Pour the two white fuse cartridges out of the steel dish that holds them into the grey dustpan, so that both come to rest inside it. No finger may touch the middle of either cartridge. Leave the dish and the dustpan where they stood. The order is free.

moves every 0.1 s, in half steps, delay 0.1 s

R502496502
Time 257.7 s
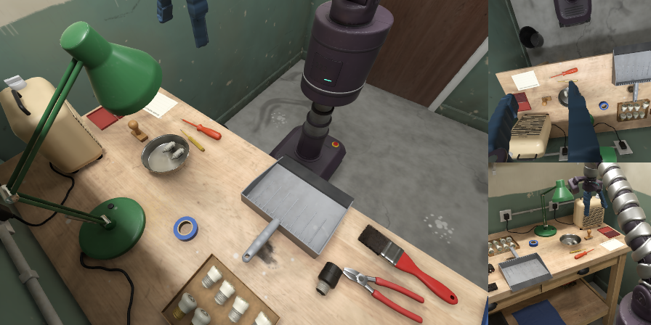C556 R469573389501600500577500436116e515498422

R502500500500500502500
R501504496499500504489
R498514486497502509500
R493528475497502515477
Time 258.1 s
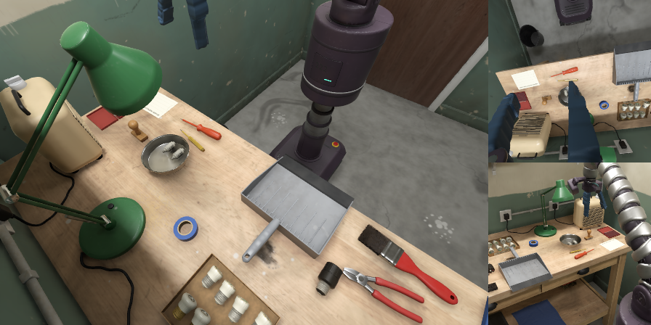C556 R468574388499600500577501436107e516497422

R489542461494504523500
R489554449491504530478
R487564439490504532500
R489566437490504532475
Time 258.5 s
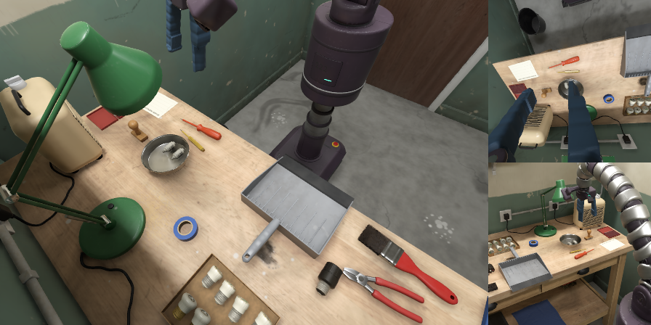C556 R465588377479598497573513433073e524497418

R486568433488504535500
R488568433488504533475
R488568433489504528500
R486568435490504526479
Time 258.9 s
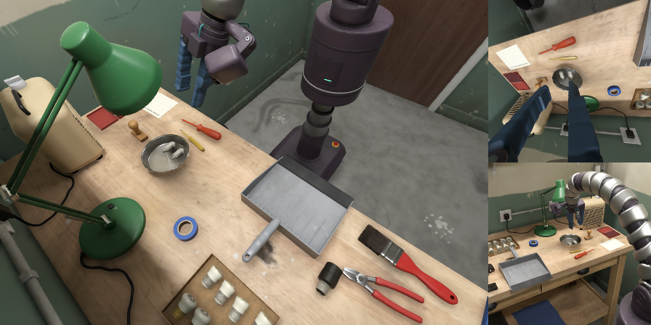C556 R462602364460592493567524430039e530504410

R482572436492502522500
R480576443493500518489
R474574448492500514500
R474576456493500507500
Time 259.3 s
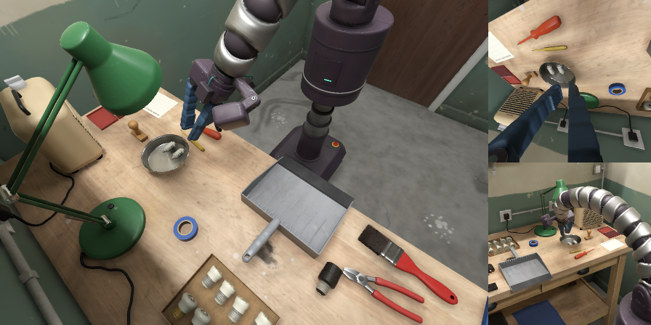C556 R457619350448585491562531428017e532520398

R472568466495500505500
R473554476
R479538487
R486518492
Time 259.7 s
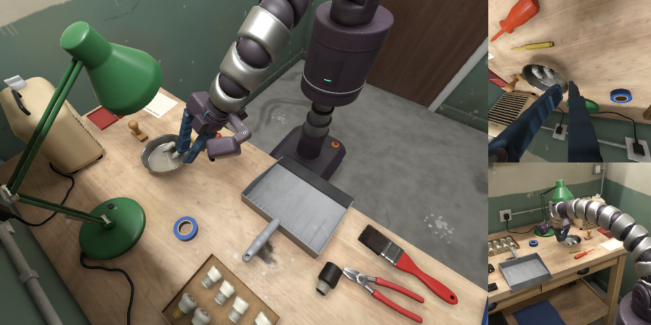C556 R452634344446583490561531427017e526538393

R496506499
hold
hold
hold
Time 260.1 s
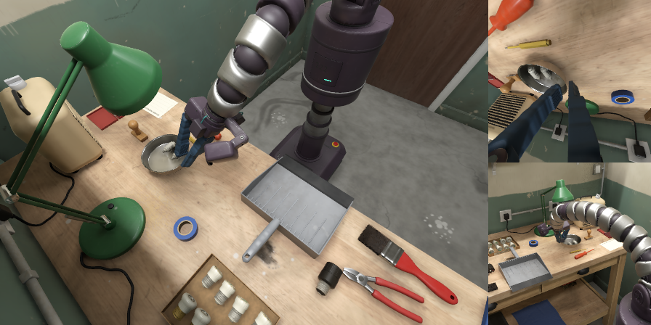C556 R450635343445583489561531427017e525541393

hold
hold
R502494502
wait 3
R496502501
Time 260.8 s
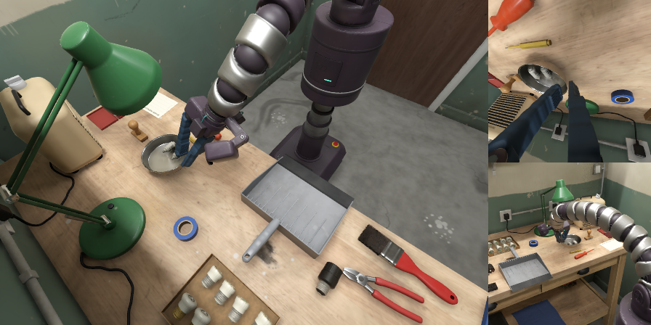C556 R450635343445583489561531427017e525541393

R488510502
R478522500502500500500
R471530497
R469530495
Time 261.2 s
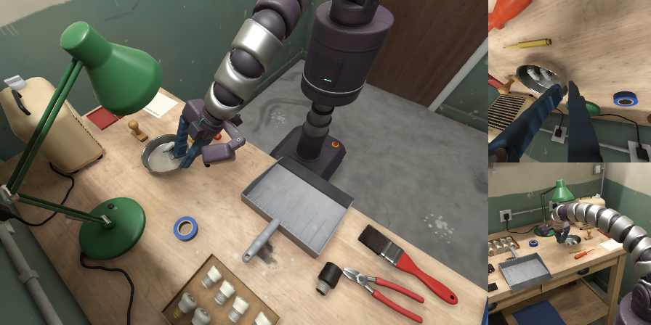C556 R447640343446583490561531427017e521548393

R476530502500500500497
R478520502
R484514503498500502497
R491510504
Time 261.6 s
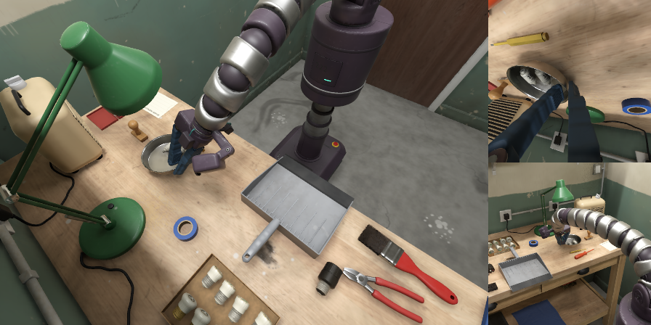C556 R442645342446584491561531427014e517555393

R494502501
hold
hold
R502494502500500500487
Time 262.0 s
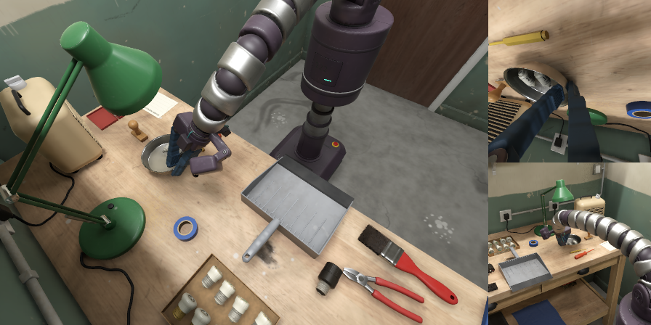C556 R440647343445583490561531427013e516557393

hold
hold
hold
hold
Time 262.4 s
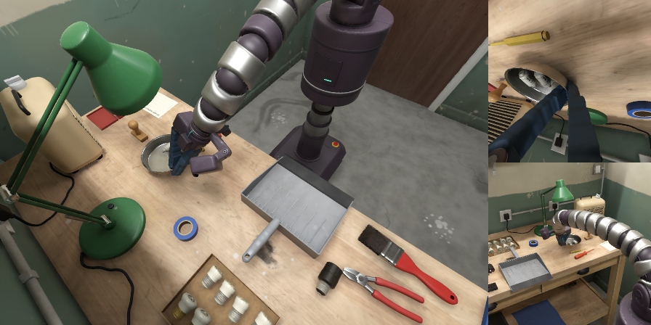C556 R440647343445583491560532427003e516557393

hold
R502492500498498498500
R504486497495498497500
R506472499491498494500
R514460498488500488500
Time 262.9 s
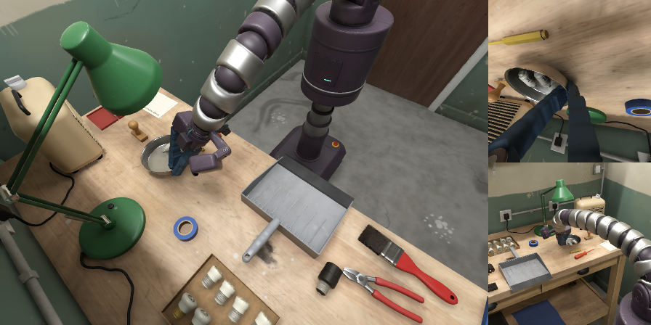C556 R440646342447584488561529427003e516555394

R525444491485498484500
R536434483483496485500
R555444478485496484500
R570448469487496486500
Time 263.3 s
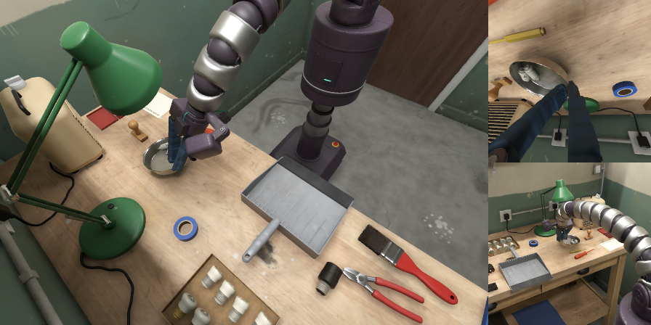C556 R445636340455587477565514425006e515542399

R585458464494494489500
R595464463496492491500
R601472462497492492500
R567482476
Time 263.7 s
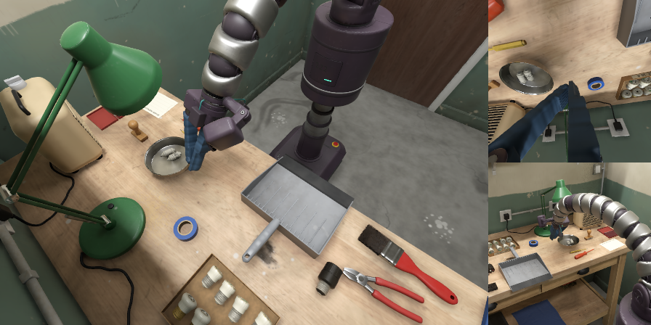C556 R462627332463588469569503427000e524530399

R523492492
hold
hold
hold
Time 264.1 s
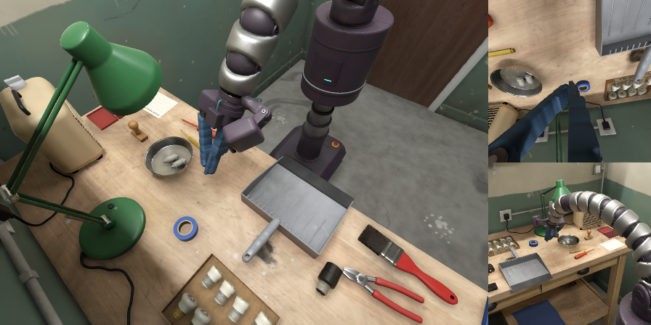C556 R470625329465588468570502428000e529527397

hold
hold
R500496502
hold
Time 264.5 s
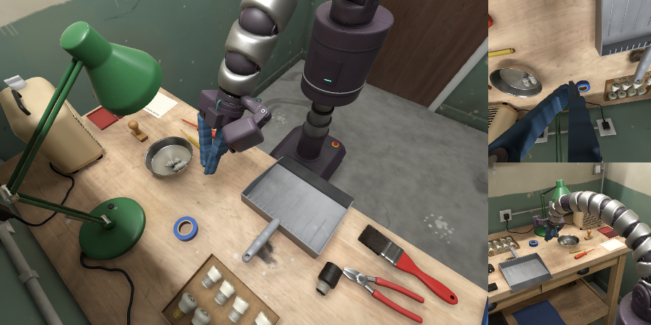C556 R470625329465588468570502429000e529527397

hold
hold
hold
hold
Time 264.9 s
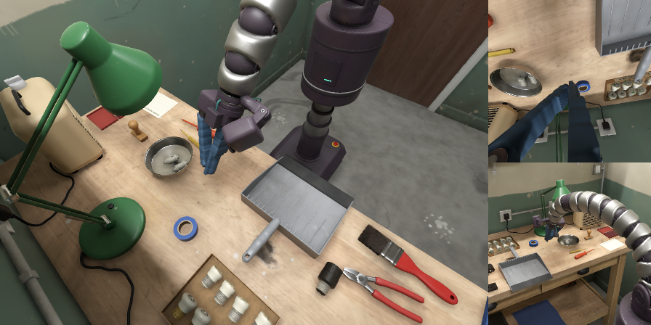C556 R470625329465588468570502429000e529527397

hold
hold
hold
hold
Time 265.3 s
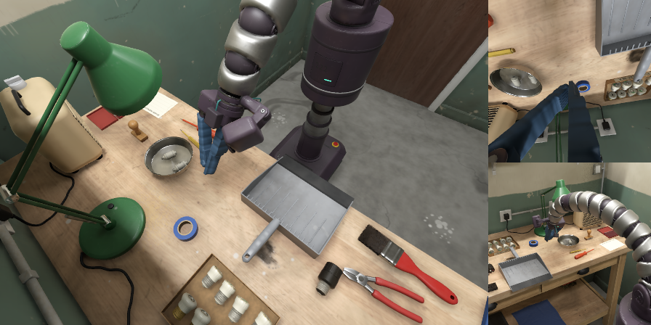C556 R470625329465588468570502429000e529527397

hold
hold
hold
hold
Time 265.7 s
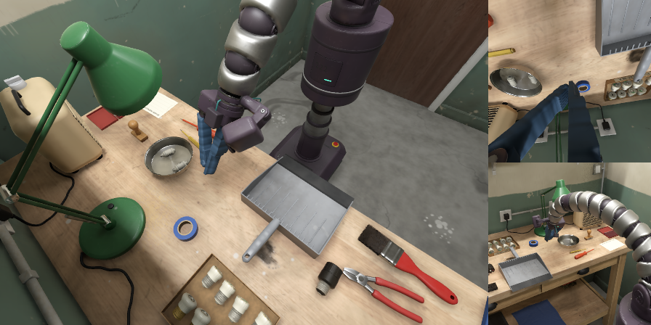C556 R470625329465588468570502429000e529527397

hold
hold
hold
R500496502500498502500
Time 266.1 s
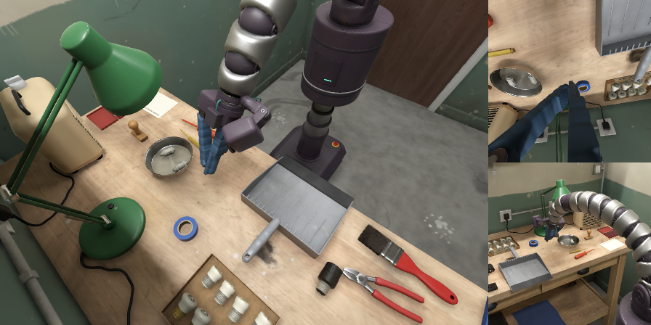C556 R470625329465588468570502429000e529527397

R499498506500494502500
R498498511503488504500
R495498515503480506510
R493500519503472508507
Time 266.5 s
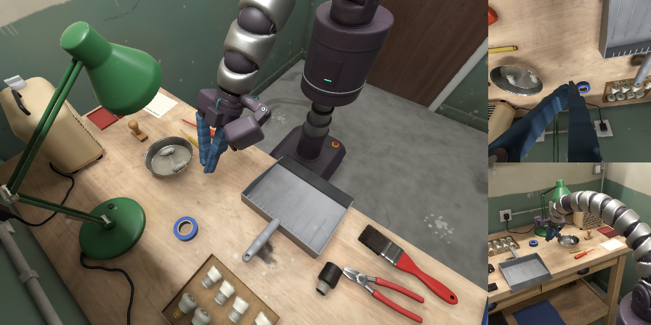C556 R470625330466588467575504434000e528527398

R491500528506468509500
R489500530508466511500
R489496528508466511505
R490500532508466511500
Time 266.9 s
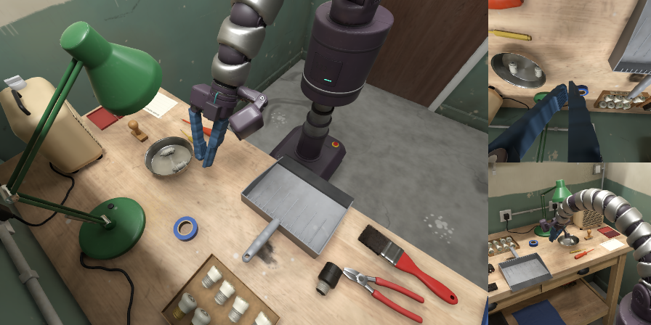C556 R467626336468587462588513455004e526524402

R490500534508464511506
R488500535508464511500
R488500537508466511500
R487502543508466511500
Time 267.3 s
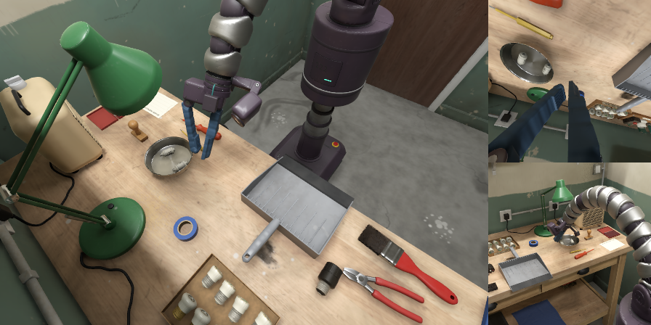C556 R465627343472587459596522481010e521522409

R484502548508464509505
R479506551508468509500
R473514554506474509500
R474522547505482507500
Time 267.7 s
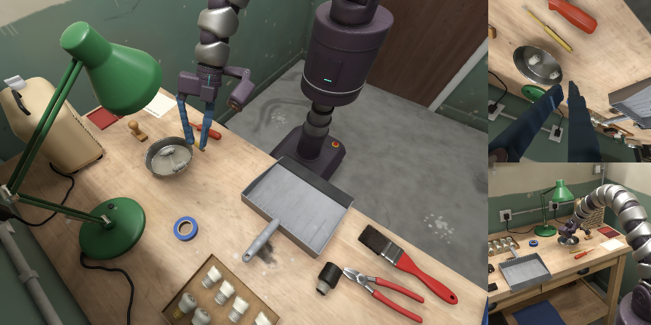C556 R461629354477587456596529507015e514521418

R478524536505488503500
R485518521
R492512510500500502503
R498504502500500502500
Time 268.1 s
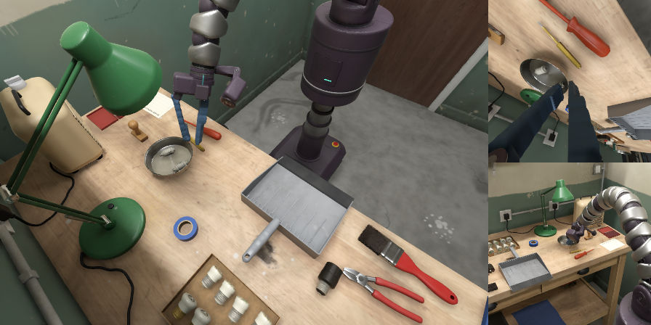C556 R456634360478587456594531515015e507525424

R500498502
hold
hold
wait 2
R502504498
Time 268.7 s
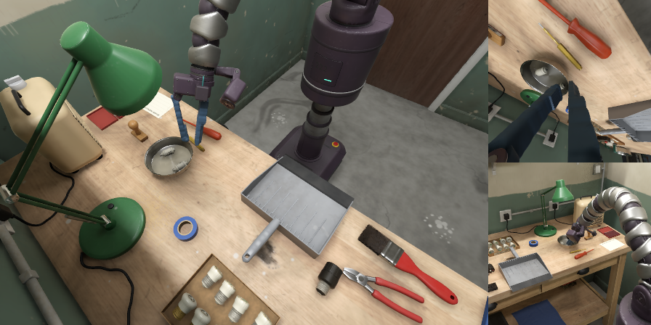C556 R456634360478587456594531515018e507526424

R499514494
R496526489502500500500
R493534485
R491536483500502500500
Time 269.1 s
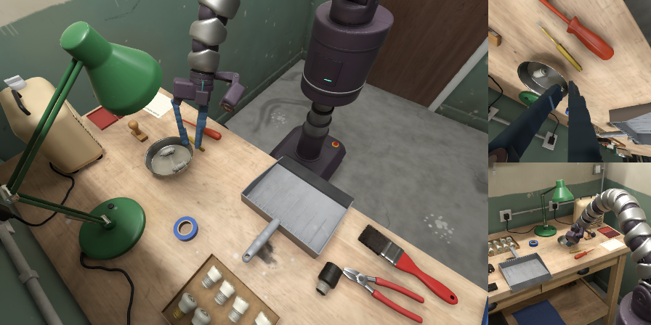C556 R455638359478588457594531515018e506529422

R491534485500502500496
R491524485
R492514487498500502500
R497510494
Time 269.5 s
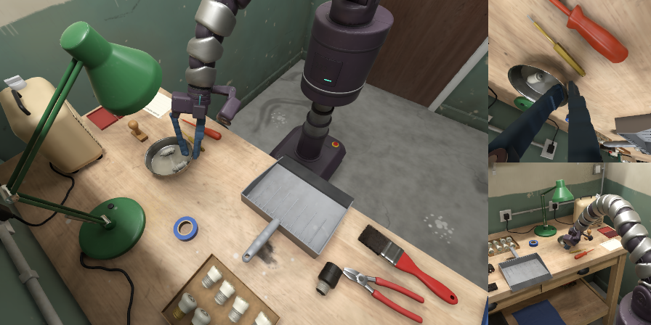C556 R452646355478588458594530514014e504539417

R500506498
hold
hold
R502496502500500500486
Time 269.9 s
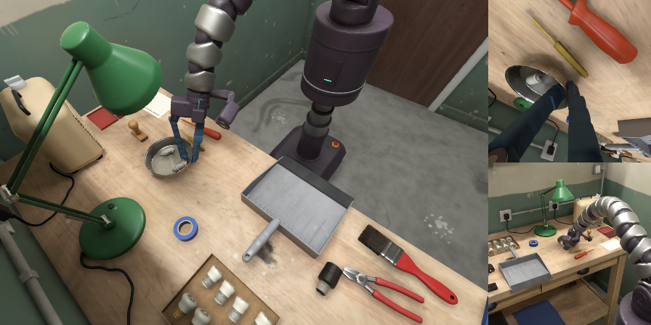C556 R451648354478588457594531514014e504540417

hold
hold
hold
hold
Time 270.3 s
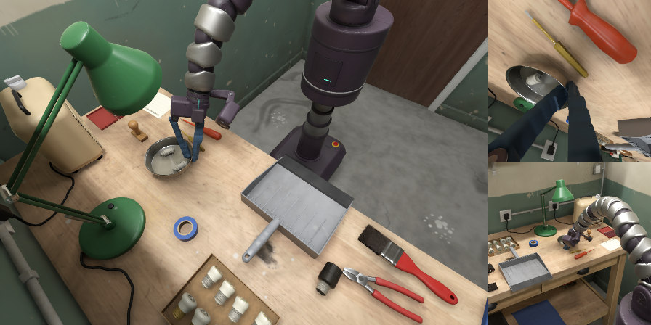C556 R451648354478588457594530514004e504540417

hold
R502492500
R504486499501500496500
R506472499502500489500
R510460498501500484500
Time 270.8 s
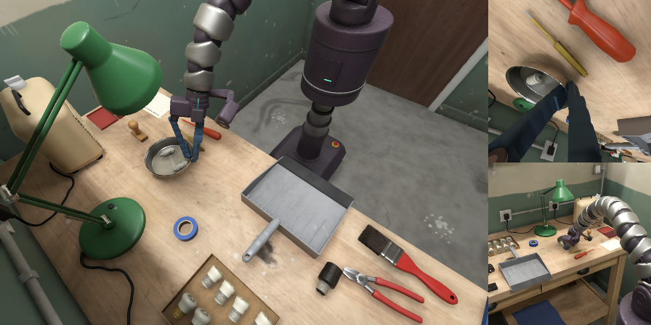C556 R452647354480589458595528514004e504540416

R520446496500500478500
R529432491502502475500
R548432485502502479500
R563436479499502484500
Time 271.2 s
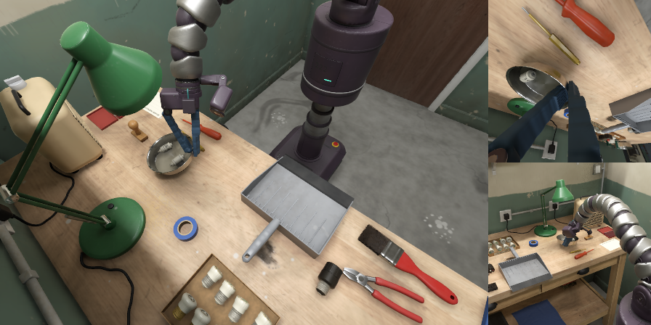C556 R456637353496592460598510514004e501537417

R581442473500504486500
R590450470500504488500
R598460466499502492500
R597462464499502492500
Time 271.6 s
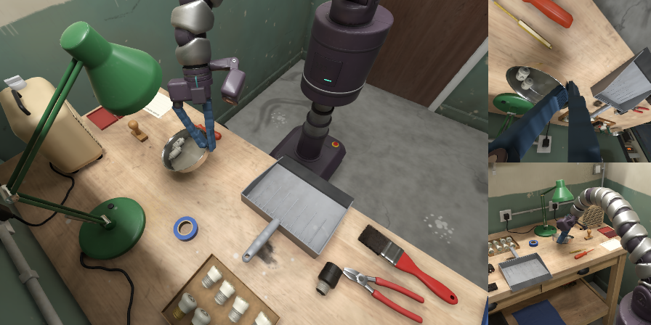C556 R472626348505592461599499511004e507527414

R602468466500504490500
R599472464498504490500
R601476464498502490500
R601478462498504490500
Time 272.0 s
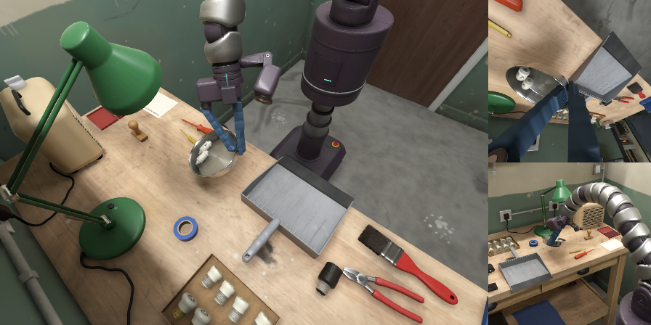C556 R497620338511591459599491508004e521516409

R599480462499504492500
R601482462498504490500
R599484460498504490500
R600488460498504490500
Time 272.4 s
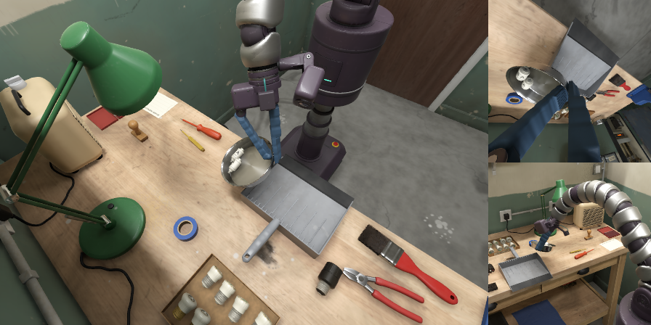C556 R516617330516590458599485504004e530513405

R599492462498502490500
R599494460498504490500
R596498458498504490500
R594500459496504491500
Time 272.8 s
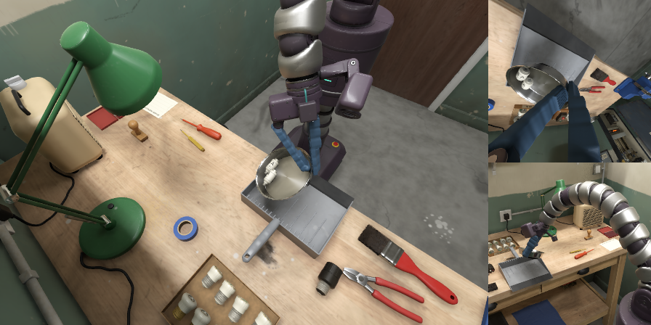C556 R538616321522588457597476501004e541512399

R592506459496504491500
R585512464497504492500
R572516469497504492500
R554516474497504494500
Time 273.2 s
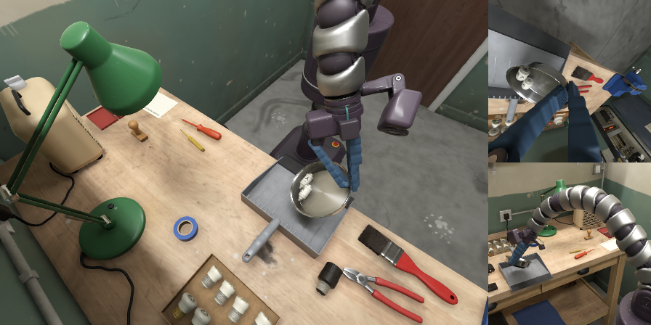C556 R558619311527585455595469499004e552515392

R528510485497502496500
R513502496
R504496501
R500494502
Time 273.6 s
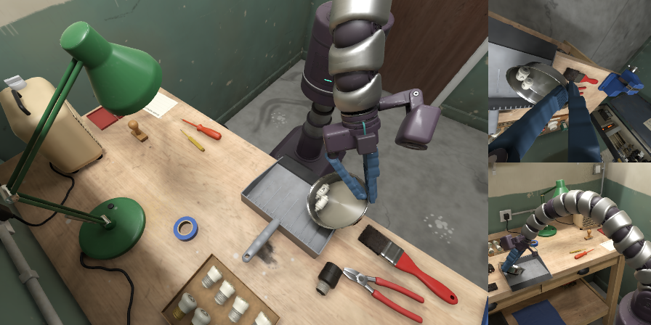C556 R567623307530584454594465498004e555519388

R498494502500500502500
hold
hold
hold
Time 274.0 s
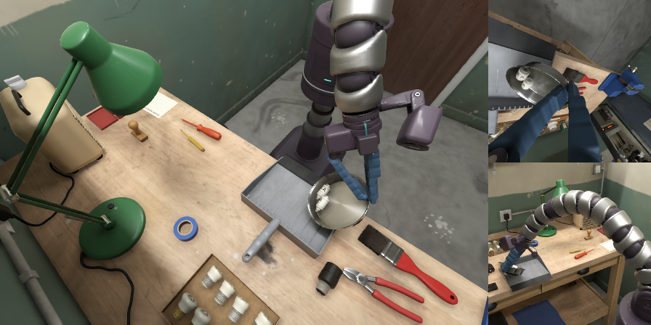C556 R567623307529584454594466497004e556519388

hold
hold
R497492505
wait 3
R496492503500500498500
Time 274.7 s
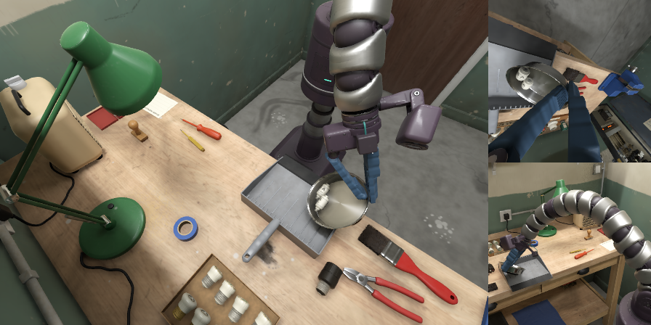C556 R566622307529584454594466498004e556519388

R494490503499502494500
R489484504498504486500
R483480505496506476500
R474478505495506470500
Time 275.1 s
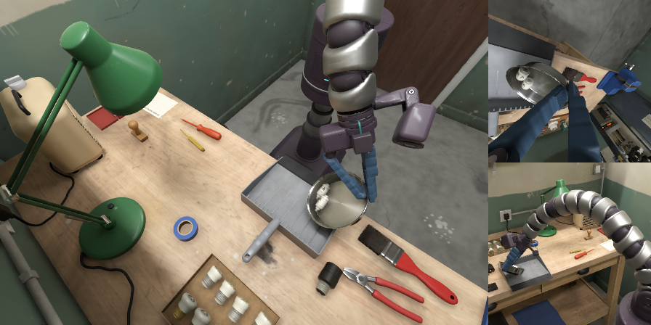C556 R566621307534582453592460496004e552520389

R471482507494506467500
R468486506492508465500
R468486506492508467500
R473486507495508470500
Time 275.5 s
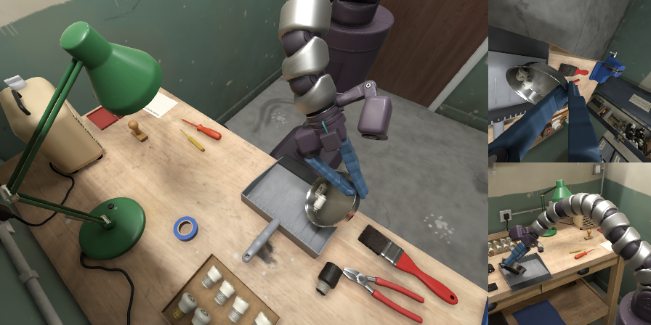C556 R558618307552566446576435495004e534531395

R473490507495506472500
R473490507493506475500e459550509
R475488507492504477500e461546509
R475488509494504479500e467546508
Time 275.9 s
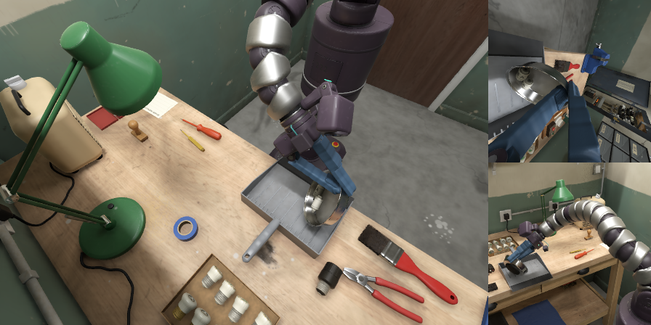C556 R553616308562553442562422494004e527539397

R475486509494502479500e470550505
R475484507492502479500e472554503
R475488509494500477500e472564503
R469488510493500473500e468578506
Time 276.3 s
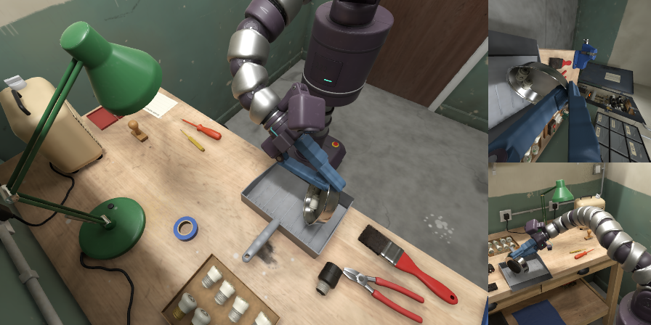C556 R548614310568540439548412497004e520549399

R465484510491500471500e463584507
R467484510491502471500
R472486511493502475500
R479486508495500483500
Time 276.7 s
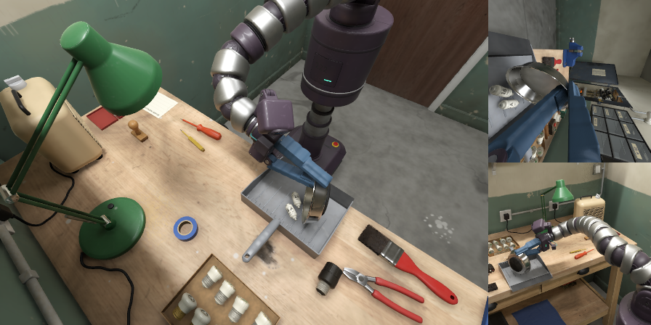C556 R541612311575521437529404502004e513566401

R493492505496500489500
R498494502
hold
hold
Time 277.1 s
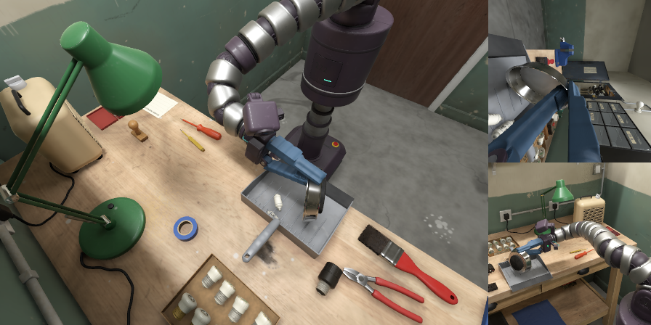C556 R538611312576512436520402505004e510573402

hold
hold
hold
R502496502500500498500
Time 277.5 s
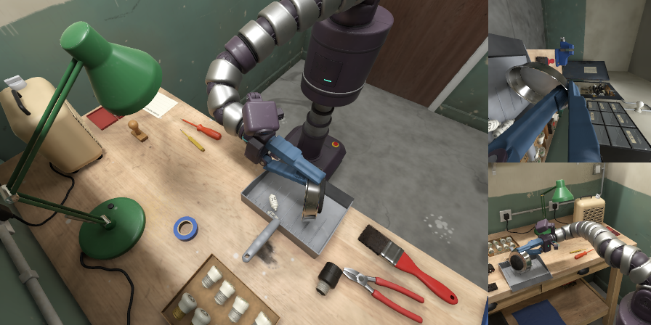C556 R537611312576513436520402504004e510573403

hold
hold
R500496502
hold
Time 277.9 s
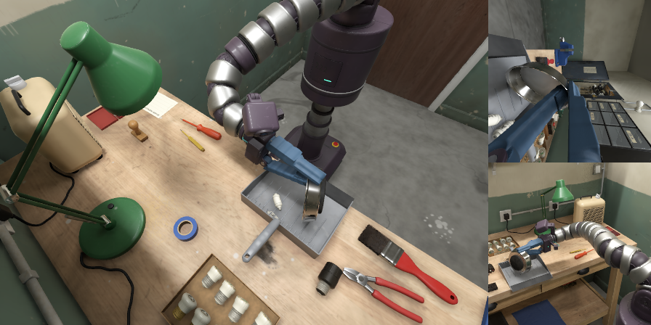C556 R538611312576512436519402504004e510573402

hold
R500492502500500502500
R501486504501500508500
R499478506503500516500
R494472509504498524500e502424502
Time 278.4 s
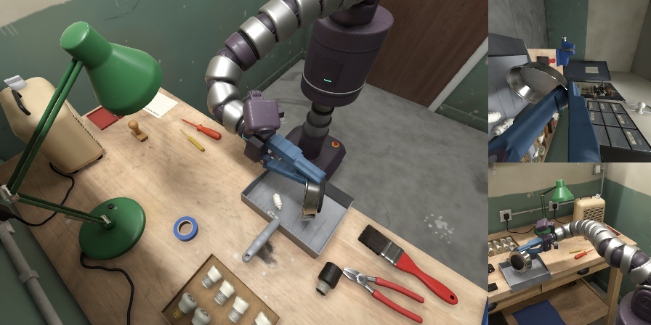C556 R537609313575518436525403503004e511567403

R486474515508496531500e499414504
R475478521508498535500e506416511
R471486521508498535500
R470486524508496535500
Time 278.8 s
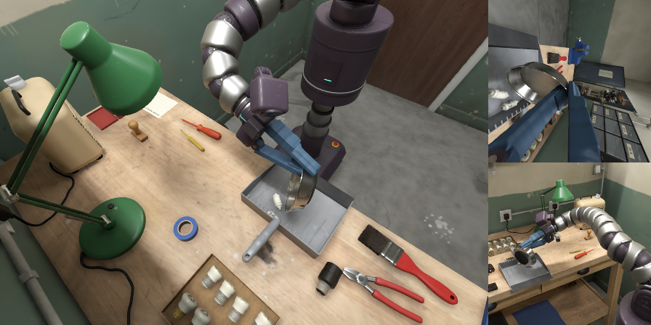C556 R532605316568540439549413498004e512548405

R466496524508498535500
R462498525506498535500
R460502527508496535500
R456502526509496537500
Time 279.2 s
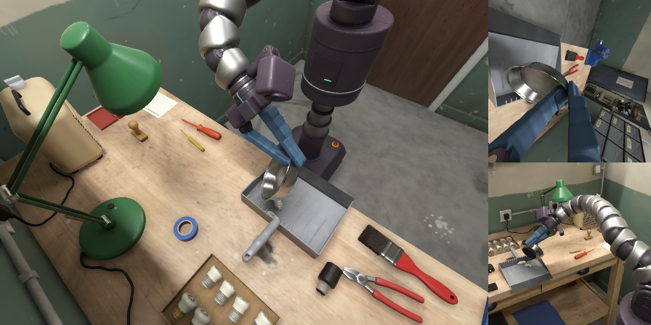C556 R525606321558558443568427494004e514537407

R452506527509496537500
R450512529508496535500
R446514530506496535500
R445518532507496537500
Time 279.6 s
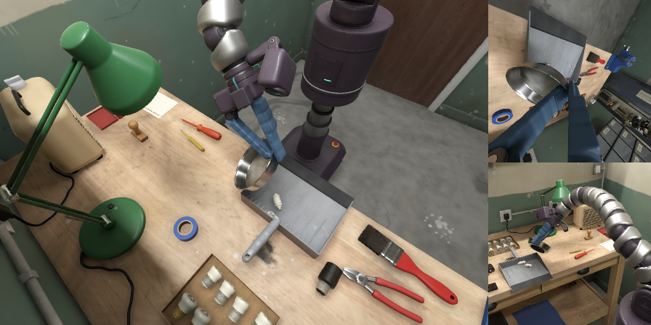C556 R514608327541575449585449493004e516526408

R439522533507496537500
R437520534506494535500
R431524537507494537500
R425528538507494537500
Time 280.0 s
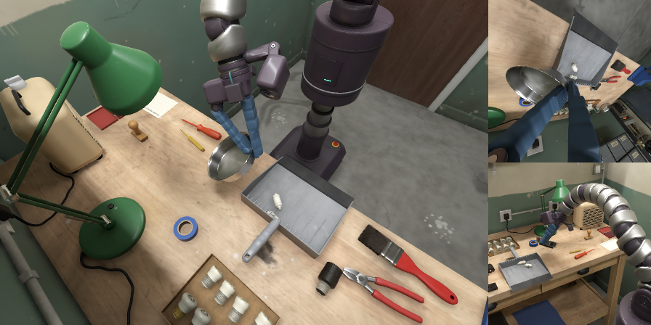C556 R500614334521586454596474495004e518520410

R420530539504492536500
R416534539504492536500
R412540542504494534500
R410542540504492534500
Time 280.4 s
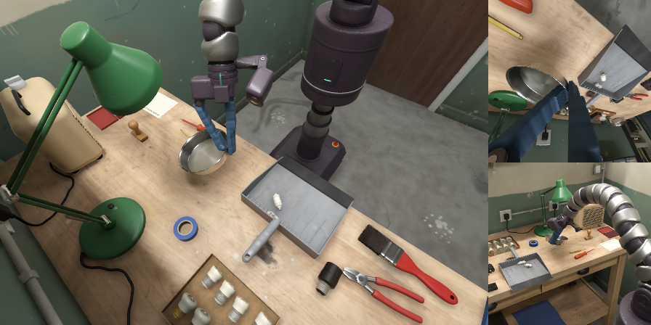C556 R481622342499591458600501500004e517519413

R409542539503492530500
R413546538501492526500
R419546535500492522500
R424546532502494520500
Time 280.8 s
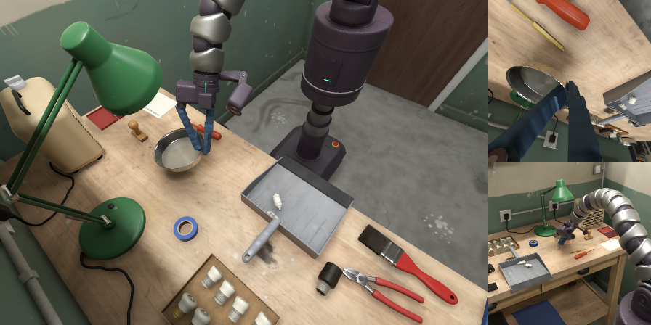C556 R462633350485589458598521508004e511527416

R439544525501494516500
R455542520500496510500
R472532515499498506500
R486528511501498504500
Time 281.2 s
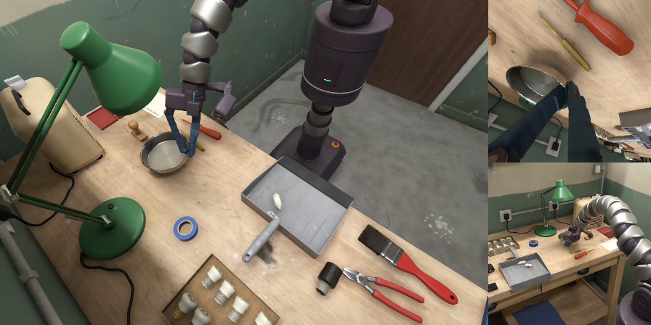C556 R449643355479588458595529512004e505537418

R495522505
R498512502
R500502502498500502500
R500500502
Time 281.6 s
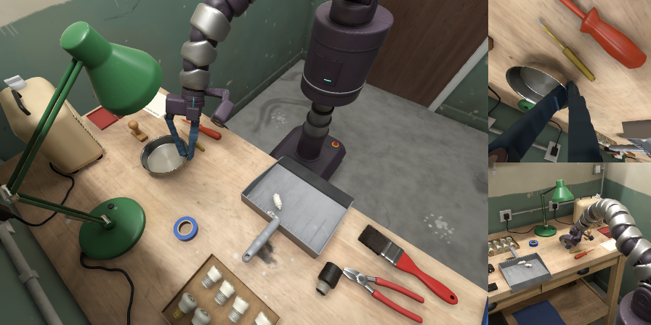C556 R448648356478588457594530513004e504542418

hold
hold
R502496502
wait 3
R502494502
hold
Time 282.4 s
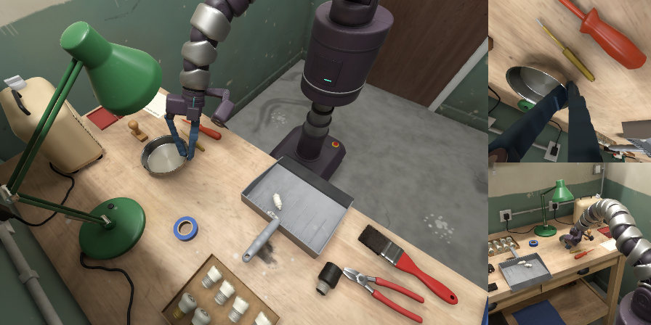C556 R448648356478588457594530514004e504542418

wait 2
R502498500500500500518
R502500500500500502500
hold
R502498502
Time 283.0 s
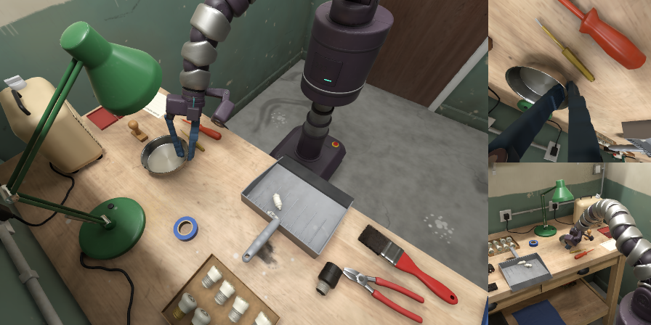C556 R448648356478588457594530514021e504543418

R502498502500500500503
R502496502
R505490505500500500516
R512476512
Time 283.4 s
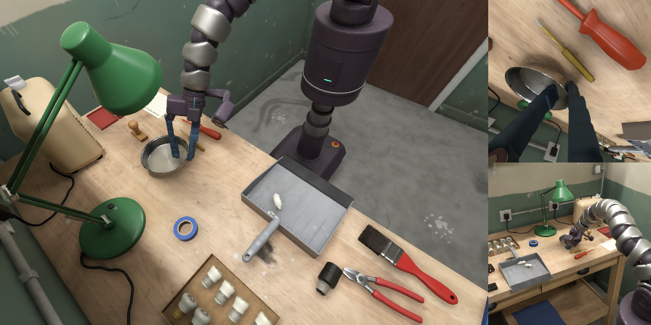C556 R448648356478588458594531514027e504543418

R518460521500500500528
R519444529
R520430533500500498519
R523426537
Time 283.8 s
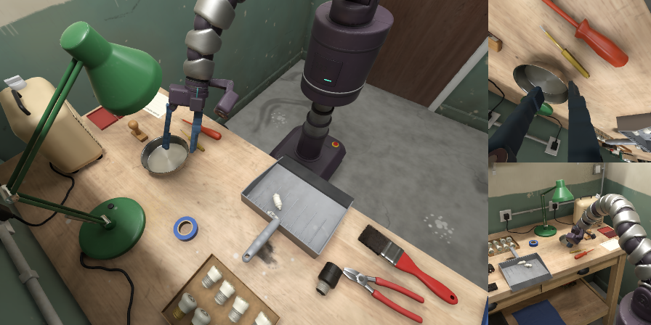C556 R451640360477587457594531513065e505533423

R518428533
R515450526
R507466515
R505486507
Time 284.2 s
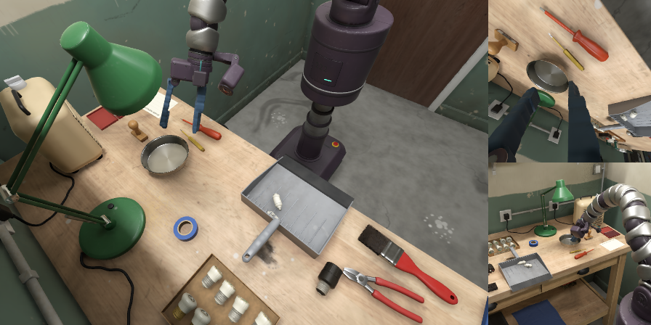C556 R455626367477587457594531513072e508520432

hold
hold
hold
hold
hold
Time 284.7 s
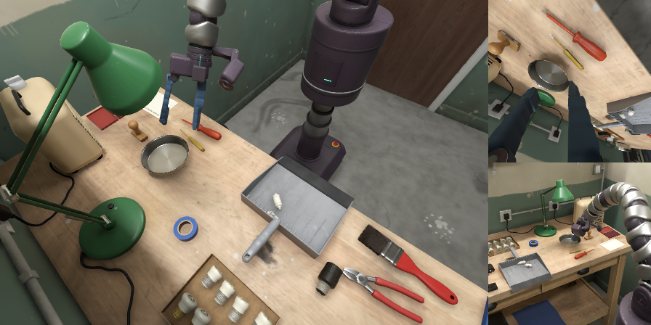C556 R455625368478588457594530513072e508519432

R504496499
hold
hold
hold
hold
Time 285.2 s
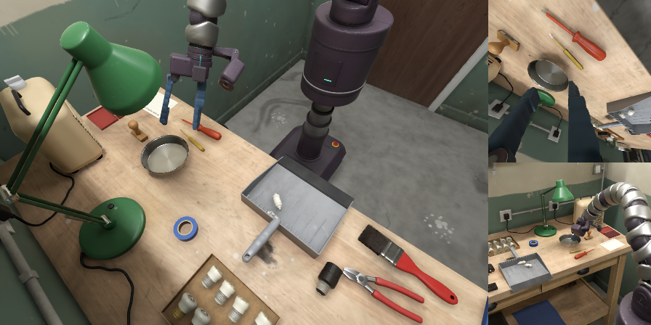C556 R455625368478588457594530513072e508519432

hold
hold
hold
hold
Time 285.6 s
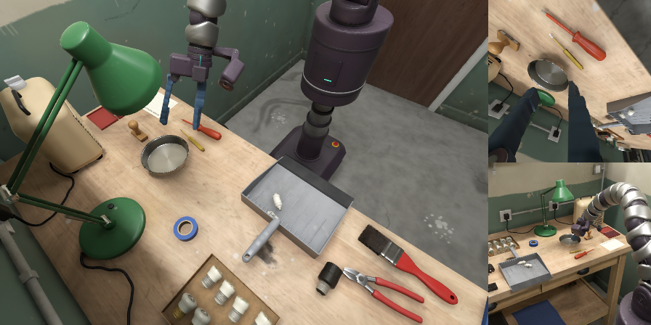C556 R455625368478588457594530513072e508519432

hold
hold
hold
hold
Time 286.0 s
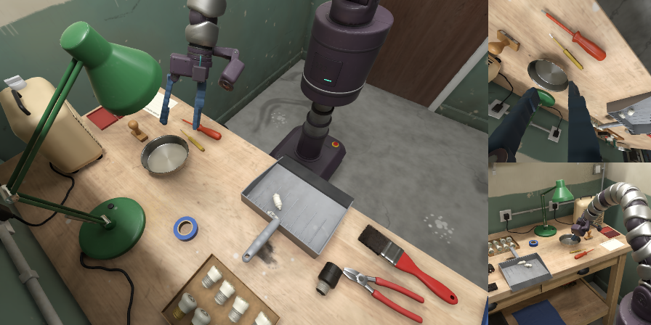C556 R455625368478588457594530513072e508519432

done
